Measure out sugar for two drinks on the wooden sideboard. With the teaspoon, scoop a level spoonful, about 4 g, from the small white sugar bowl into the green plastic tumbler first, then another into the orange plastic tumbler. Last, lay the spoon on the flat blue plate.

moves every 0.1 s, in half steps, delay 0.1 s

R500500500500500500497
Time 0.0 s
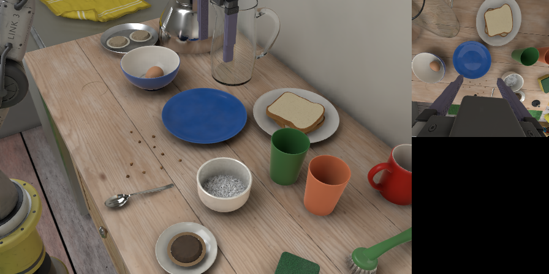C544 R506605423500600500551500414080e441550391

R494506493499500502500
R487516481497502505493
R474528464494504510500
R461542448490504517492
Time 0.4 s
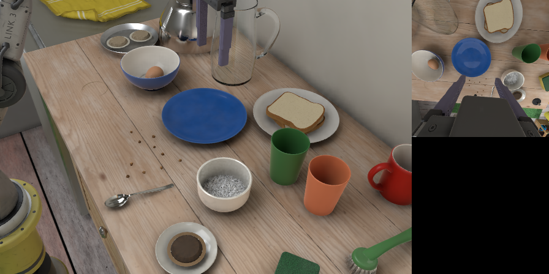C544 R503609418496600498549500413070e439549389

R452550436489504520500
R445556428487506522491
R442556424488508524500
R441556425488506524491
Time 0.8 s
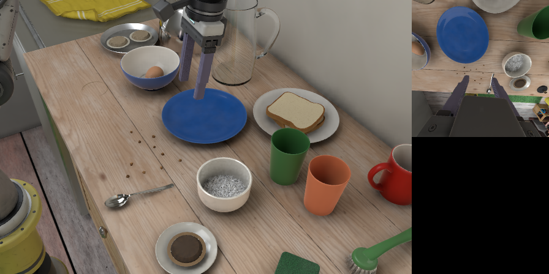C544 R491621403479597490545500411053e437547384

R441556427486506524500
R441558427486506526492
R443558428488506526500
R445560432490506523496
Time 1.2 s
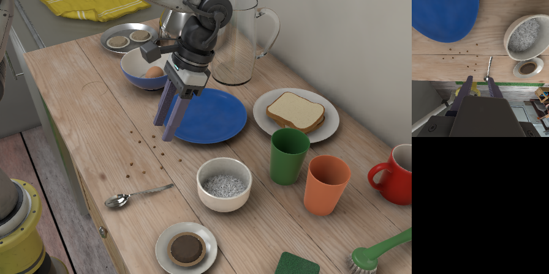C544 R478634387460590482541500409036e439547381

R451562441489506522500
R462562452492504517500
R475556469495502512500
R485546481496502507500
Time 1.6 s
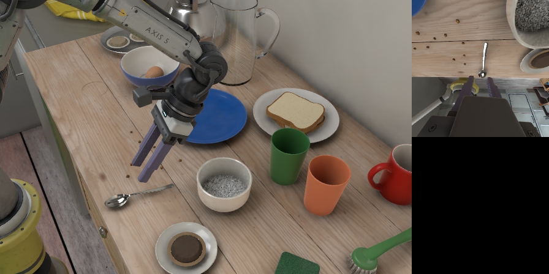C544 R469647376448583479538500408032e445551379

R491534490497502505500
R497522495499500502497
R499510498500500500497
R500504500500500500500
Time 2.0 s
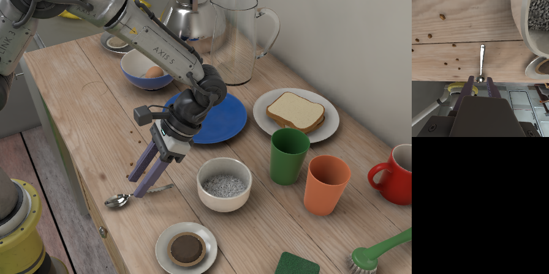C544 R468653375445581478537500407029e448553379

hold
hold
hold
R500506500500498500500
R502514501500494500500
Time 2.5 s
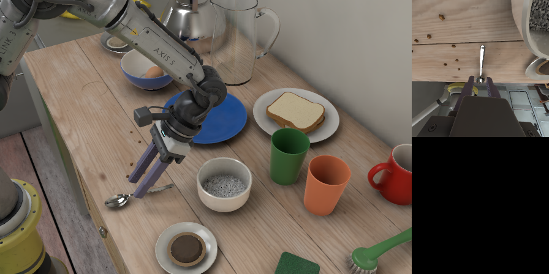C544 R468653375446581478538500407029e449553379

R502520501
R502520499500498500500
R500516500
R500510500
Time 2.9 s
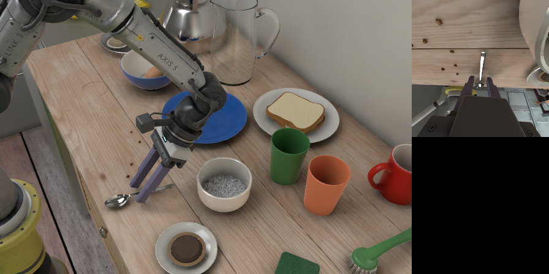C544 R468658375446581476540500408029e451555380

hold
hold
R500500500500500500471
hold
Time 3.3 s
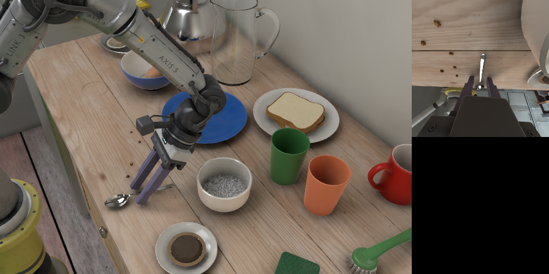C544 R468658375446581476540500408021e451556380

hold
hold
hold
hold
R500488500501500498500
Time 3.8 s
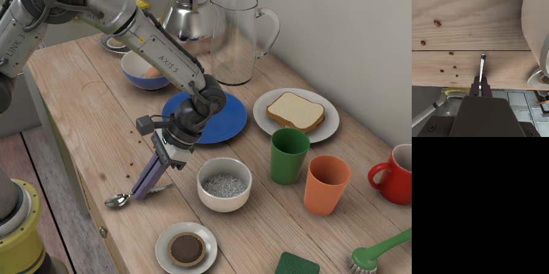C544 R468658375446581476540500408005e451556380

R500474500502498493500
R507456502505496488500
R516444506508494483500
R532440510509488481500
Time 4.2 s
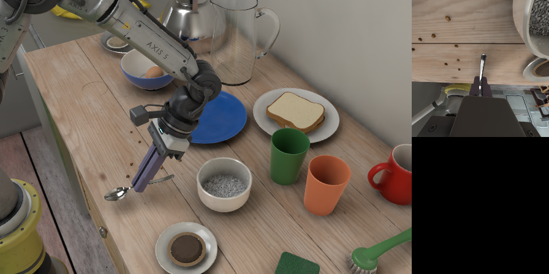C544 R470649375454586478543500410005e442549378

R545442515513482478500
R554450517514478476500
R560460517514476476500
R560468517515476477500
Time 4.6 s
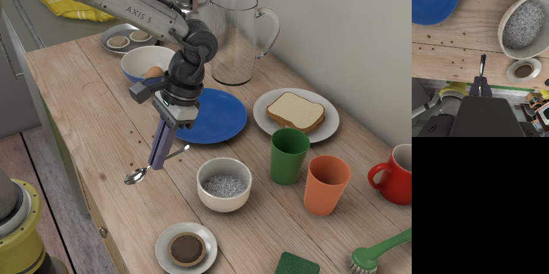C544 R481638379473595482557500418005e434545377

R560474517517476479500
R562478514519476478500
R563482512519476478500
R563484512520478480500
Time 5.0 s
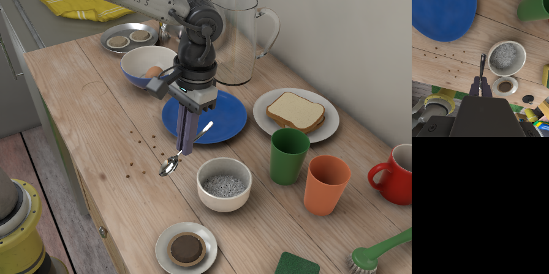C544 R495633382492599492571500430005e433544376

R561486511520478482500
R561488511520476482500
R558488507521478484500
R549490505519482487500
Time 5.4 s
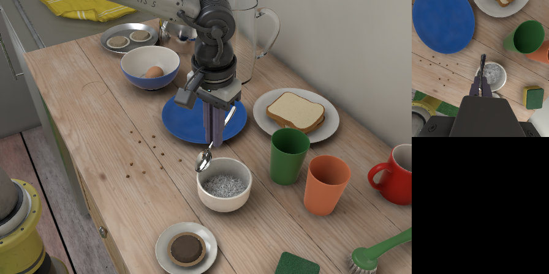C544 R508630384505600508582500443005e436545373

R540492504516486490500
R530494502511488493500
R519498503507492494500
R511498501
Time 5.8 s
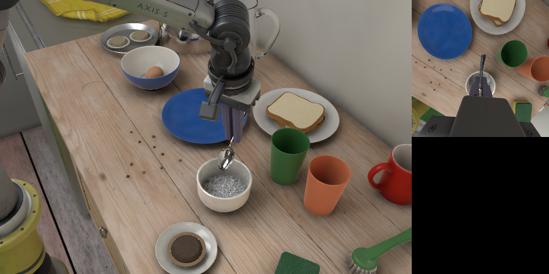C544 R515629385510598517587500451005e439547371

R504500499502500499500
hold
hold
R498500501
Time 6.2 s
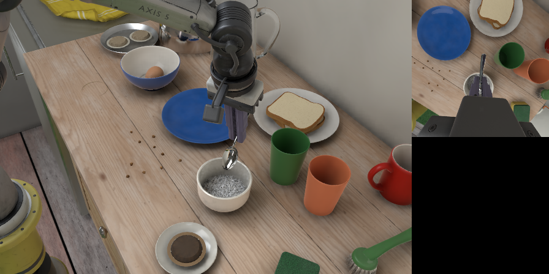C544 R516629385510598518587500451005e439547371

hold
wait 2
R498506501507500496500
R497514503514500492500
R495520505522500488500
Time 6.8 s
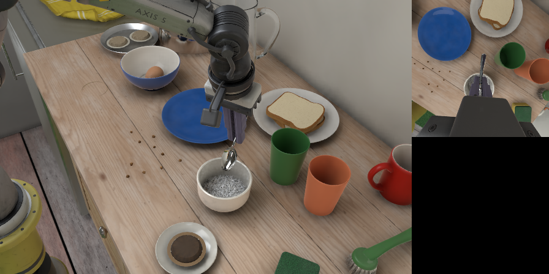C544 R515630385513596523587500451005e438546370

R495526503525500487500
R494528502529500484500
R492530502529500484500
R492530502529500484500
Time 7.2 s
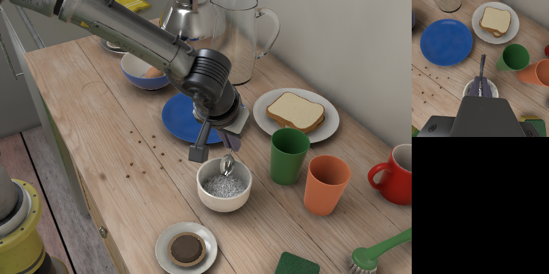C544 R514636386524587543587501451005e436546366

R494532502525500485500
R499528502507500494500
R501522504489500505500
R498516499480500511500
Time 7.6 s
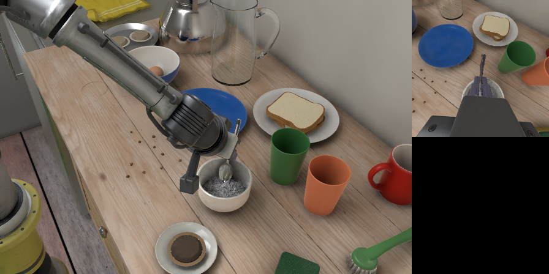C544 R513643386527583548587500451005e438547364

R494510491480500511500
R493508488482500509500
R492506486484498509500
R493506488484500510500
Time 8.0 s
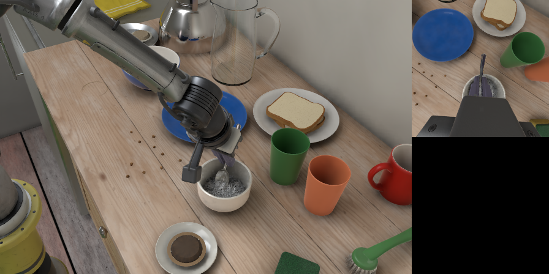C544 R512645384521591536587500451005e438547366

R493506488484500510500
R495508491478500512500
R499510496473500515500
R498512499471500516500
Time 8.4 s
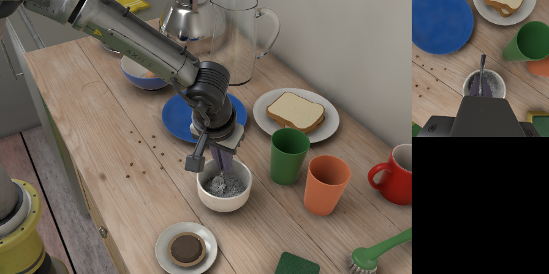C544 R511646382511597521587500451005e441548370

R499512496473500514500
R498510492480500510500
R495504491488500507500
R496502493489500507500
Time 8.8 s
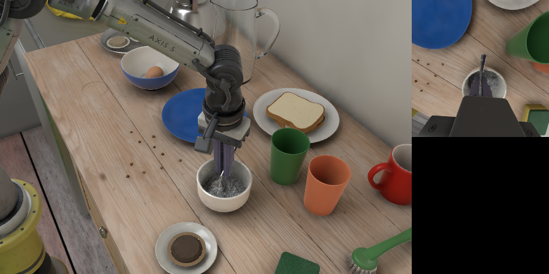C544 R510648381503600505587500451005e445550373

R497500497488500507500
R498498499486500508500
R498496499486500508500
R500490500488500507500
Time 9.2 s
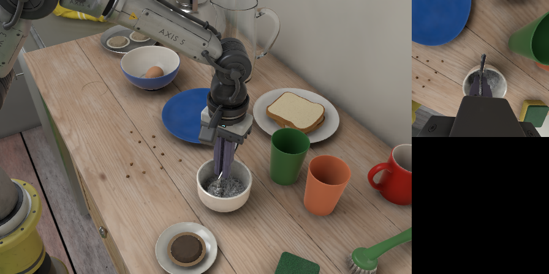C544 R510648380497600494587500451005e447552376

R503486503488500507500
R504482507489500505500
R505476509491498505500
R501470512489492507500
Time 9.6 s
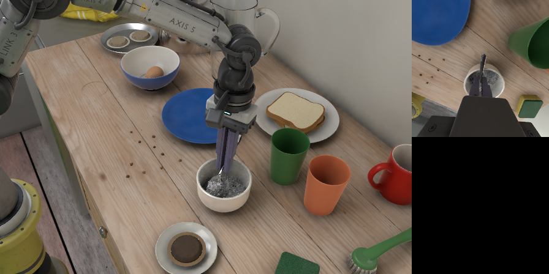C544 R510644381493599486587500452005e449553379

R500468515488486507500
R498466517485484506500
R498464515483482507500
R498460515483482507500
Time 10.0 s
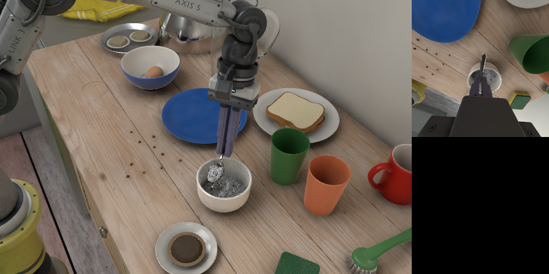C544 R510636385490596474593500462005e449554383

R502460516483482507500
R516466521485480506500
R530476525489478505500
R538486527494478502500
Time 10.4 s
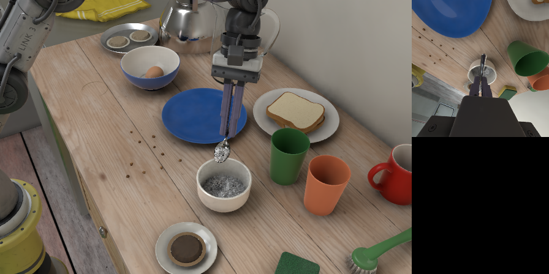C544 R513628389491592462597500477005e452557389

R545492527496478499500
R548496526498478501500
R550498526500480500500
R550500526500480500500
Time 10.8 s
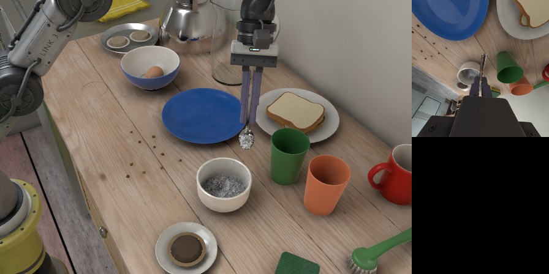C544 R524627395497591459600500493005e458564394

R550500524499480498500
R547500522499482498500
R545500521500484500500
R538502519500486500500
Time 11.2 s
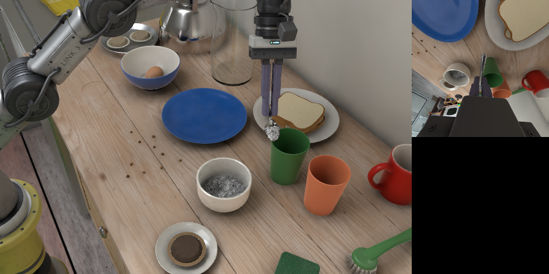C544 R535627400503591459600500507005e465573398

R531500515500488500500
R522498511500492500500
R514500507500496500500
R507502504
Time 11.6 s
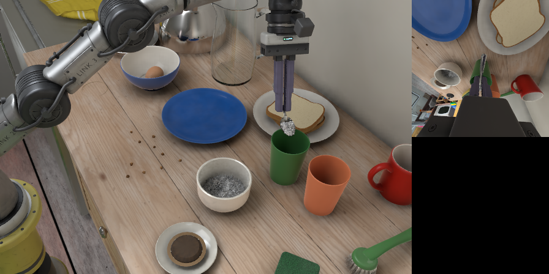C544 R540627403505591459599500514005e470580400

hold
R500500500
hold
hold
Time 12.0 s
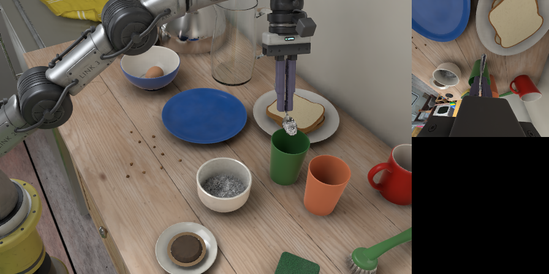C544 R540627403505591459599500514005e470581401

R500498500506498500500
R501496498515498502500
R501494496526500503500
R502494493532500504500
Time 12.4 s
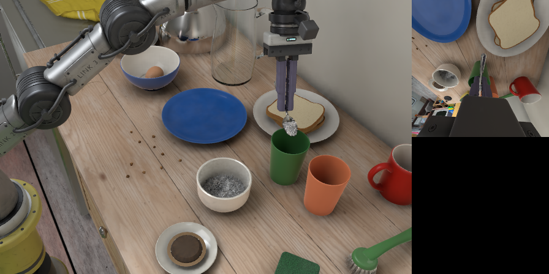C544 R540626403504596473599500515005e470578397

R502492493535500505500
R502494493535500505500
R500492492535500505500
R500492492535500505500
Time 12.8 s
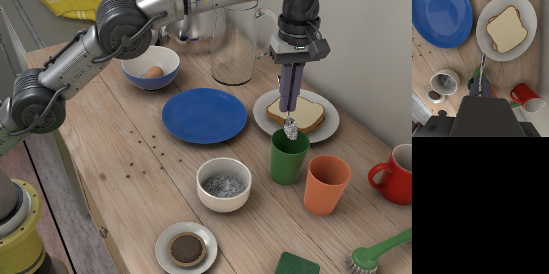C544 R540625401500600496599500515005e470574387

R502492491535500505500
R503492489535500505500
R503492487535500505500
R501494487536500505500
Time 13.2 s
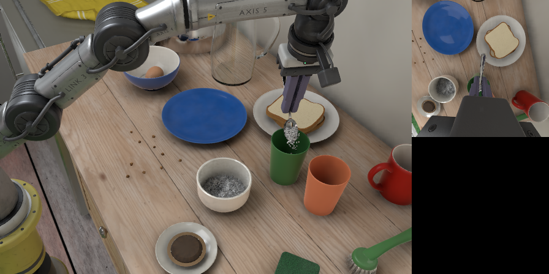C544 R541623399497597523599500515005e471574377

R501494487536500505500
R503492487535500505500
R503494487530500504500
R501496487526500503500
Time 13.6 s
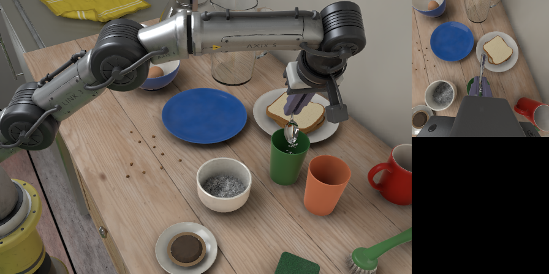C544 R541622396493588547599500515005e473576368

R502498491519500503500
R501500496513500503500
hold
hold
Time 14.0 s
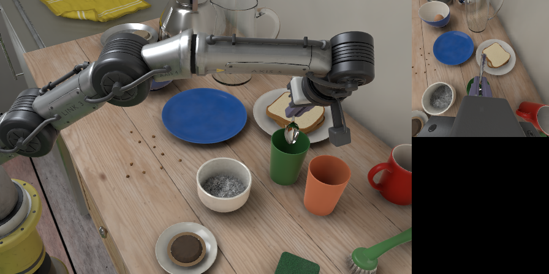C544 R542622394492582556599500514005e474577364

R500500500500500500500
hold
R500498500
R500492500
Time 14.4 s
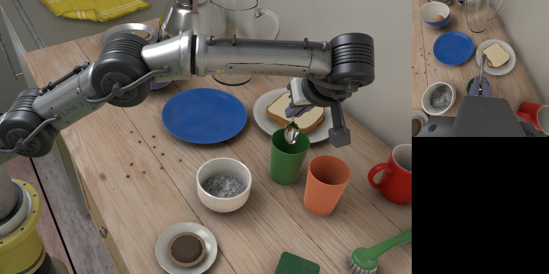C544 R542622394492582556599500514005e474577364

R498484501498504499500
R490476501491508498500
R479472497487512499500
R462480489484516500500
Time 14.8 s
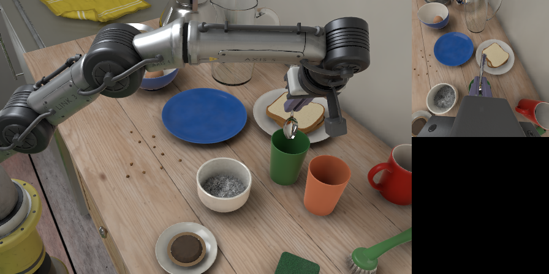C544 R539617394496585552600500509005e469571366

R446494483481518499500
R437504480479520499500
R432512479475522500500
R432526479476522502500
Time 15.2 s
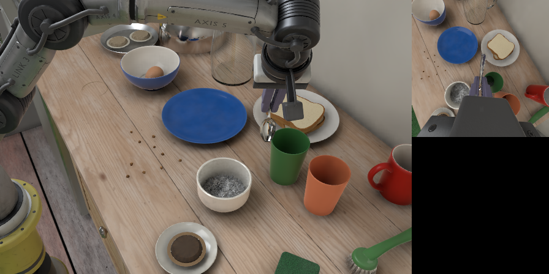C544 R524618390504593536600499491005e451554368

R439538479476522504500
R452542484480520503500
R466540488485514504500
R477532492488510503500
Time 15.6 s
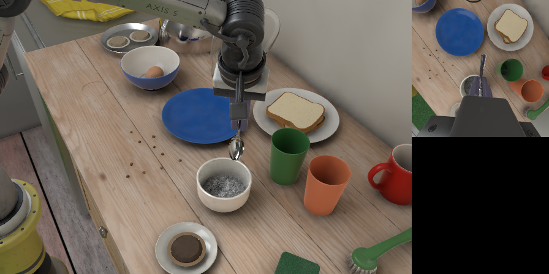C544 R514627386505597522598500478005e441548371

R486520495492506502500
R493508498
hold
hold
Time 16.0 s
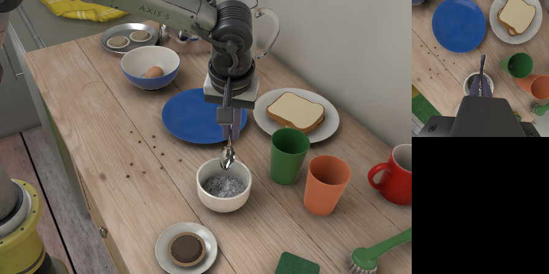C544 R513629386505598520597500476005e439547371

R502500499500502500500
hold
hold
R501506502508500498500
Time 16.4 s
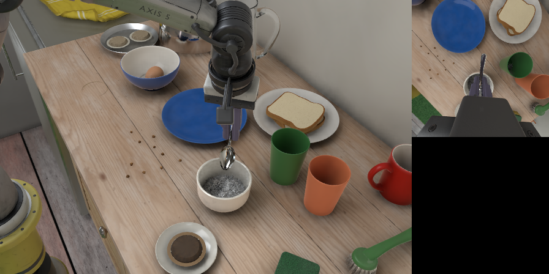C544 R513629386505598519597500475005e440547371

R502514501516498498500
R504520499524498496500
R506526498531500492500
R508528498533500491500
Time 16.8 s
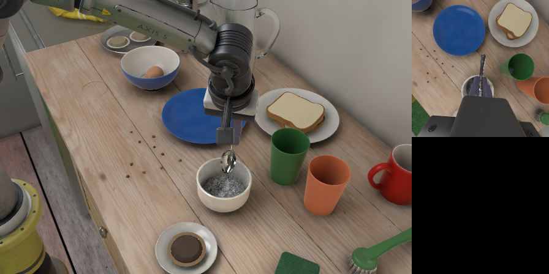C544 R514634386510591539597500476005e441548367

R508530498533500491500
R508532498533500491500
R505532497527500493500
R504528499510500497500
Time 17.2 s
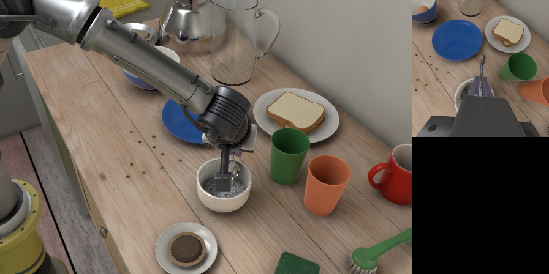C544 R516640385514581557597500476005e445552361

R502522501490500503500
R499518496479500506500
R497512488477500506500
R496506486479500506500
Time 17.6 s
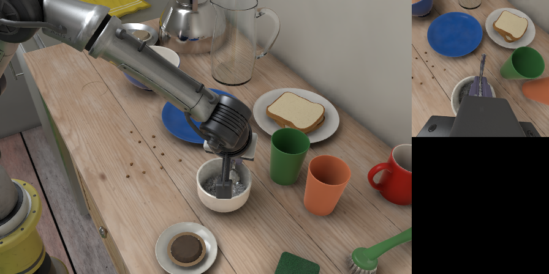C544 R515644384511587547597500476005e446552363

R496504485483500505500
R496504485482500503500
R496506486480500503500
R498508492475500507500
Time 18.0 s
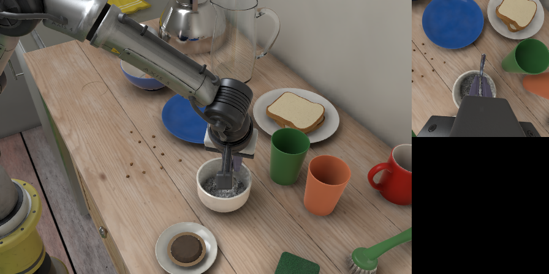C544 R515645381509594534597500476005e445551365

R501512496467500509500
R499514496467500509500
R499512496471500508500
R498508494479500506500
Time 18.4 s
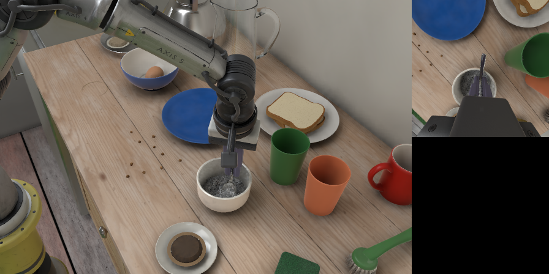C544 R514648380502599511597500476005e448552371

R498504492486500502500
R498502492488500501500
R498500494486500504500
R499496496486500504500
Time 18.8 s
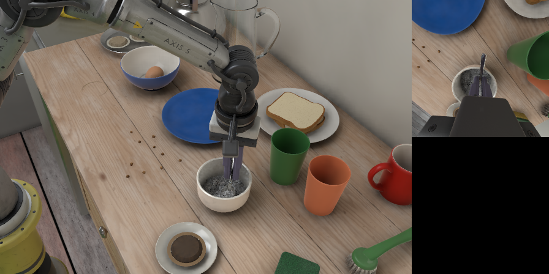C544 R514648379500600501597500476005e449553374

R499494496485500504500
R500492500485500504500
R501488504485500504500
R502482508488500503500
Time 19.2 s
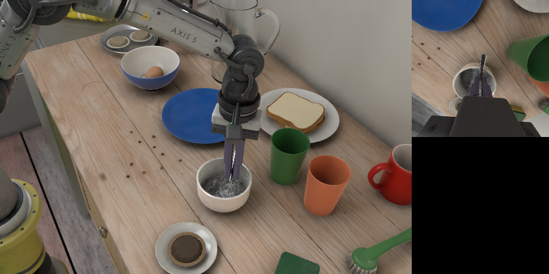C544 R514646379497599489597500476005e450554377

R501476512490500503500
R498468515488492503500
R496464516485484504500
R495462514482482503500
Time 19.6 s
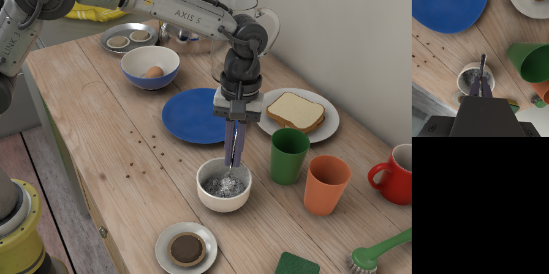C544 R514640382496598479598500482005e449554381

R495460514480482503500
R497458513480482501500
R506460513482482501500
R525468510486480502500
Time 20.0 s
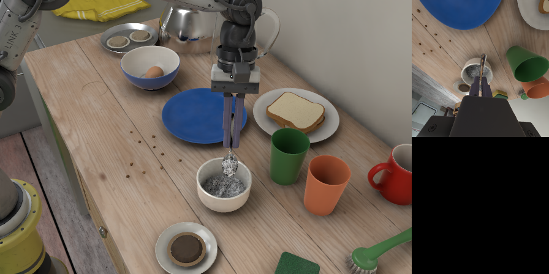C544 R514631385499593465600499496005e447553385

R543480505490478501500
R554488500494480500500
R558494499498480499500
R560498498498480501500
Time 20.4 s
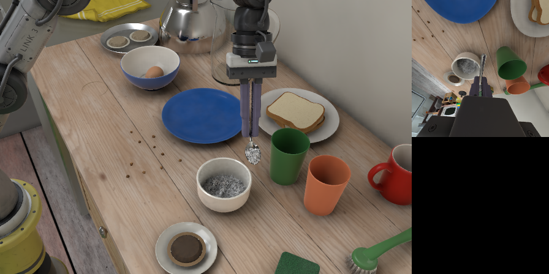C544 R525628385505592460599500512005e453558388

R560498498500480500500
R560500498499482498500
R562500498499482498500
R559500497500482500500
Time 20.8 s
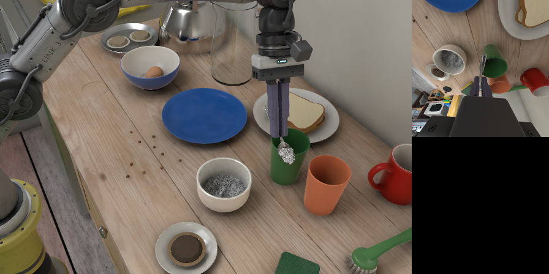C544 R538627385510591461597500526005e462566389

R557500495500482500500
R549500497499484498500
R539500498499488498500
R528500497500492500500
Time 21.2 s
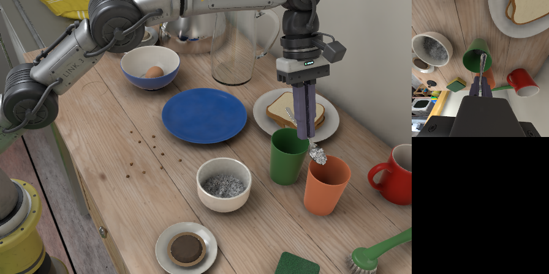C544 R549627384515591462593500537005e469574389

R520500497500494500500
R510500499
hold
hold
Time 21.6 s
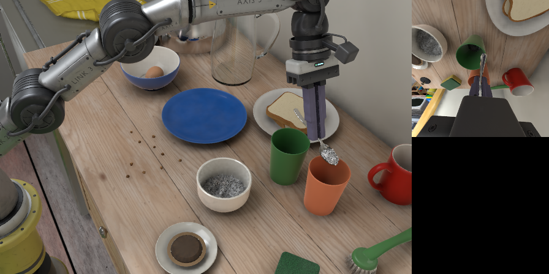C544 R552627384516591463592500540005e471577389

hold
hold
R500498500506500498500
R499496498514500498500
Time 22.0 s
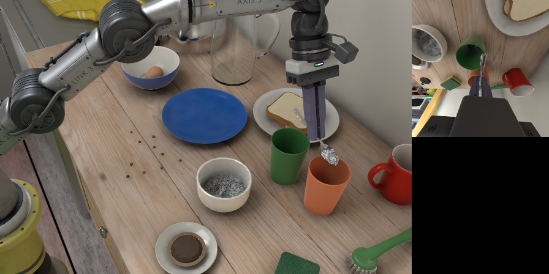C544 R552627384516592464592499540005e471576388

R501496498524500498500
R499496496531500498500
R498494494533500499500
R500496494533500499500
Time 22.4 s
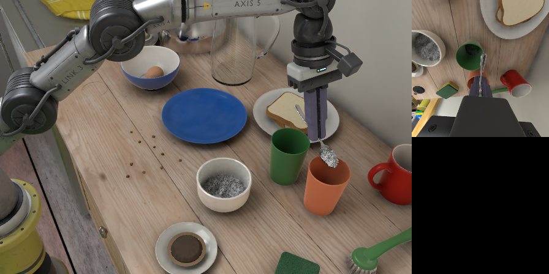C544 R552626383518598487592488538005e469571381

R500496494533502499500
R500494494533502499500
R500494492532502498500
R500492492532502498500
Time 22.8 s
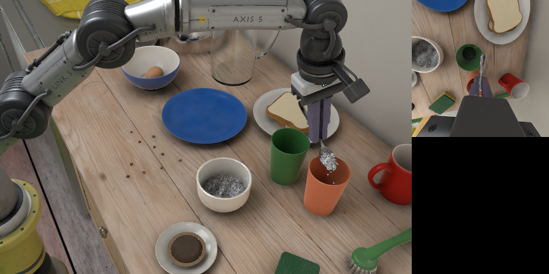C544 R552625381519598509592479533005e467568373

R499494490533502499500
R499494490535500499500
R499494490534500497500
R499492490532500498500
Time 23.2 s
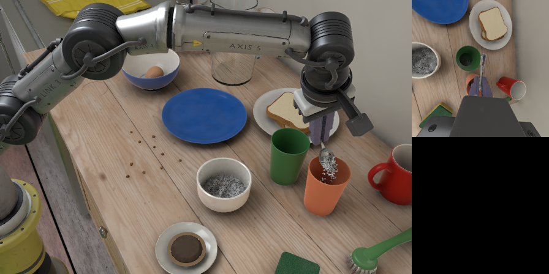C544 R552624379520592534592470526005e466567364

R499494490532502498500
R499498488533502499500
R501496487529500500500
R502496491525500502500
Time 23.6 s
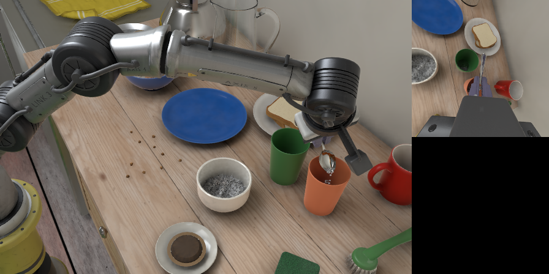C544 R551623376521581555592465517005e467569356

R500496494517502502500
R501500496511502501500
hold
hold
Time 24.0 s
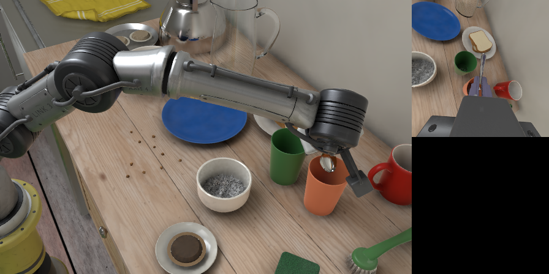C544 R552622375521575562592464513005e468571353

R500498500500500500500
hold
hold
R498494501498498499500
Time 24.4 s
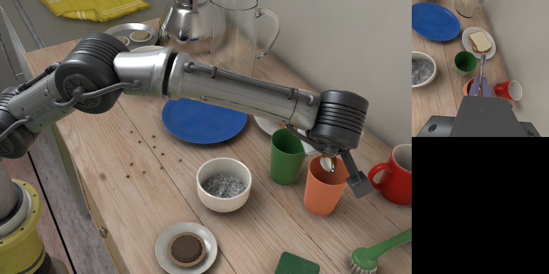C544 R552622375521575562592464513005e468571353

R495488503493496496500
R485480514485492492500
R476480527478488487500
R465486540476488486500
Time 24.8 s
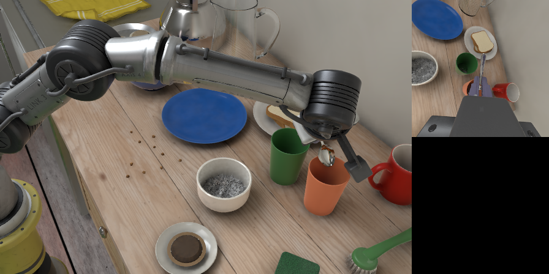C544 R548618380523581554588459524005e463565358

R453498550474488486500
R449504555469488485500
R445508558470488487500
R446510560468488490500
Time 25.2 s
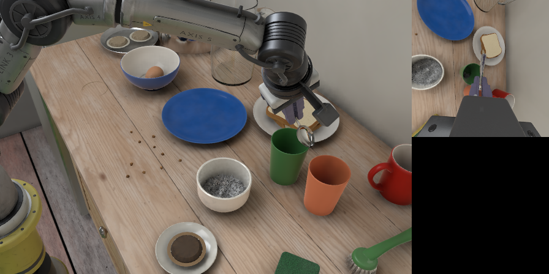C544 R538619391527588539582457539005e448552368

R446512560468490490500
R446516560468490490500
R447518558466490490500
R449522557466492490500
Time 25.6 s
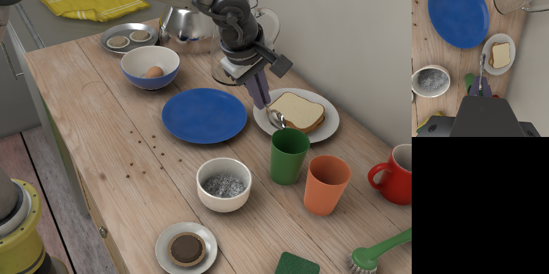C544 R526623404532593518575463556005e436546378

R450526555467494492500
R454532552465496495500
R456538551465496495500
R459544548465496495500
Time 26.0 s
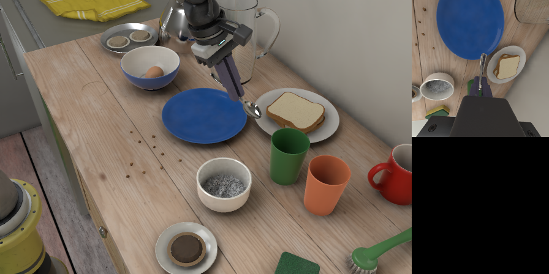C544 R514631418538592492570478568005e431546388

R462550543465498495500
R465554540465500495500
R469556537467502494500
R475550531474502495500
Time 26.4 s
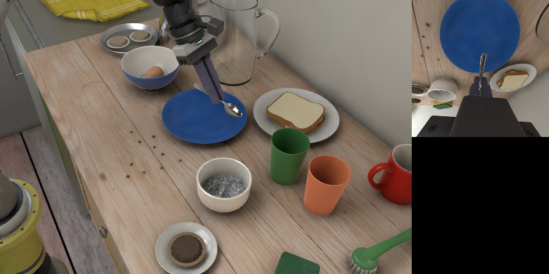C544 R507641426541586471569491572005e434552402

R480540524479502497500
R486528516485502500500
R490520511489500499500
R495510505
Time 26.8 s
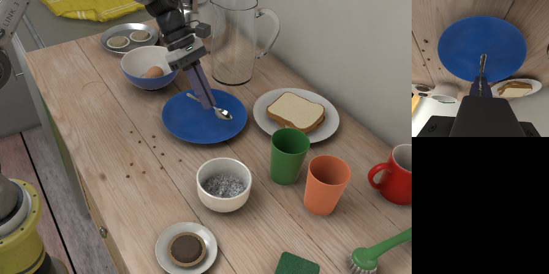C544 R504648430542581460570499572005e435557410

hold
R500500500
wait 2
R502512499
R501526498
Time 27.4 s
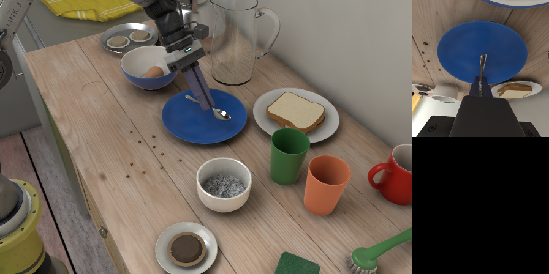C544 R504649430543581459570499572005e436558411

R501532498498500501500
R500530500
R500522500
R500512500
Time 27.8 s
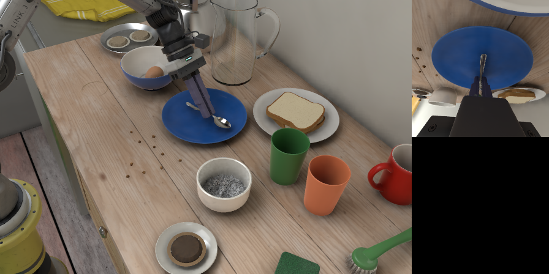C544 R504655430542581459570500572005e438561413

hold
hold
hold
R500500500500502500517
hold
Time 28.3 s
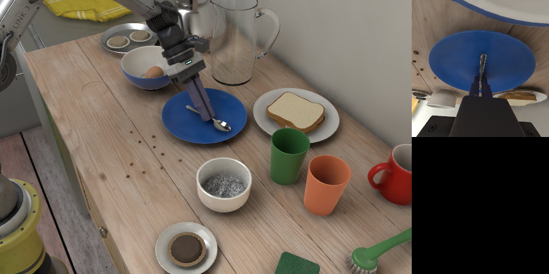C544 R504656430542581459570500572005e438561413

R500500500500500500500
hold
R500496500
R500488500
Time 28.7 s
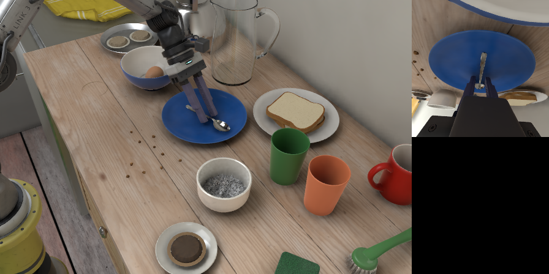C544 R504656430542581459570500571022e438561413

R500480500500500500538
R500472500
R500466500
R500460500
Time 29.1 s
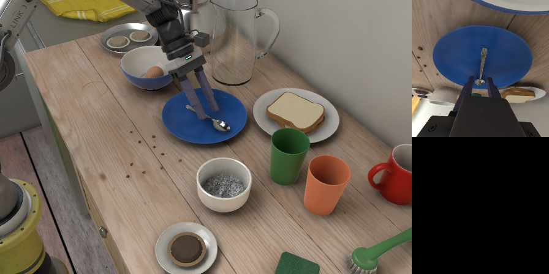C544 R504651430542581459570500572044e436558411

R500454500
R500448500
R500446500
R500448500
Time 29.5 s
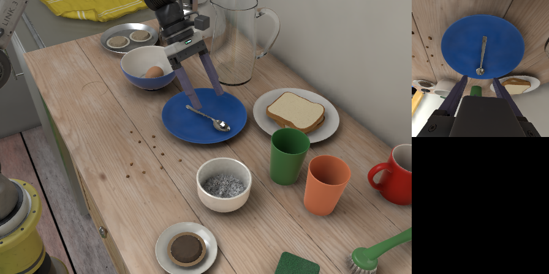C544 R504640430542581459570500572060e433555408

R500456500
R500468500
R500480500
hold
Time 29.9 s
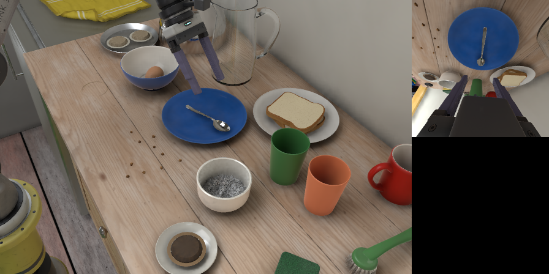C544 R504632430542581459570500572060e431553406

hold
hold
hold
R500500500
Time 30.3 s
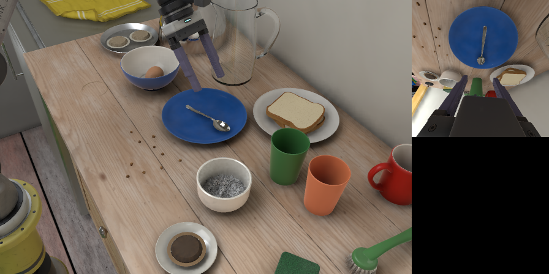C544 R504631430542581459570500571060e431553406

hold
hold
hold
hold
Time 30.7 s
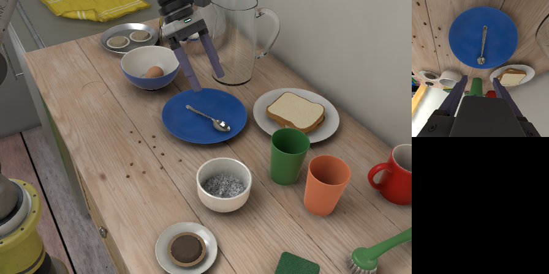C544 R504631430542581459570500571060e431553406

hold
hold
hold
hold
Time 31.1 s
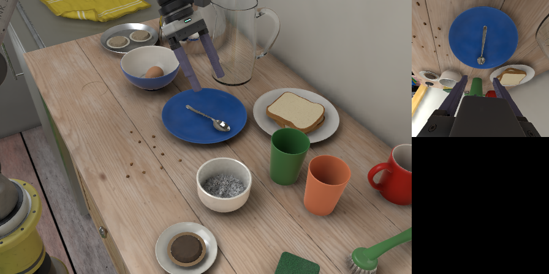C544 R504631430542581459570500571060e431553406

done
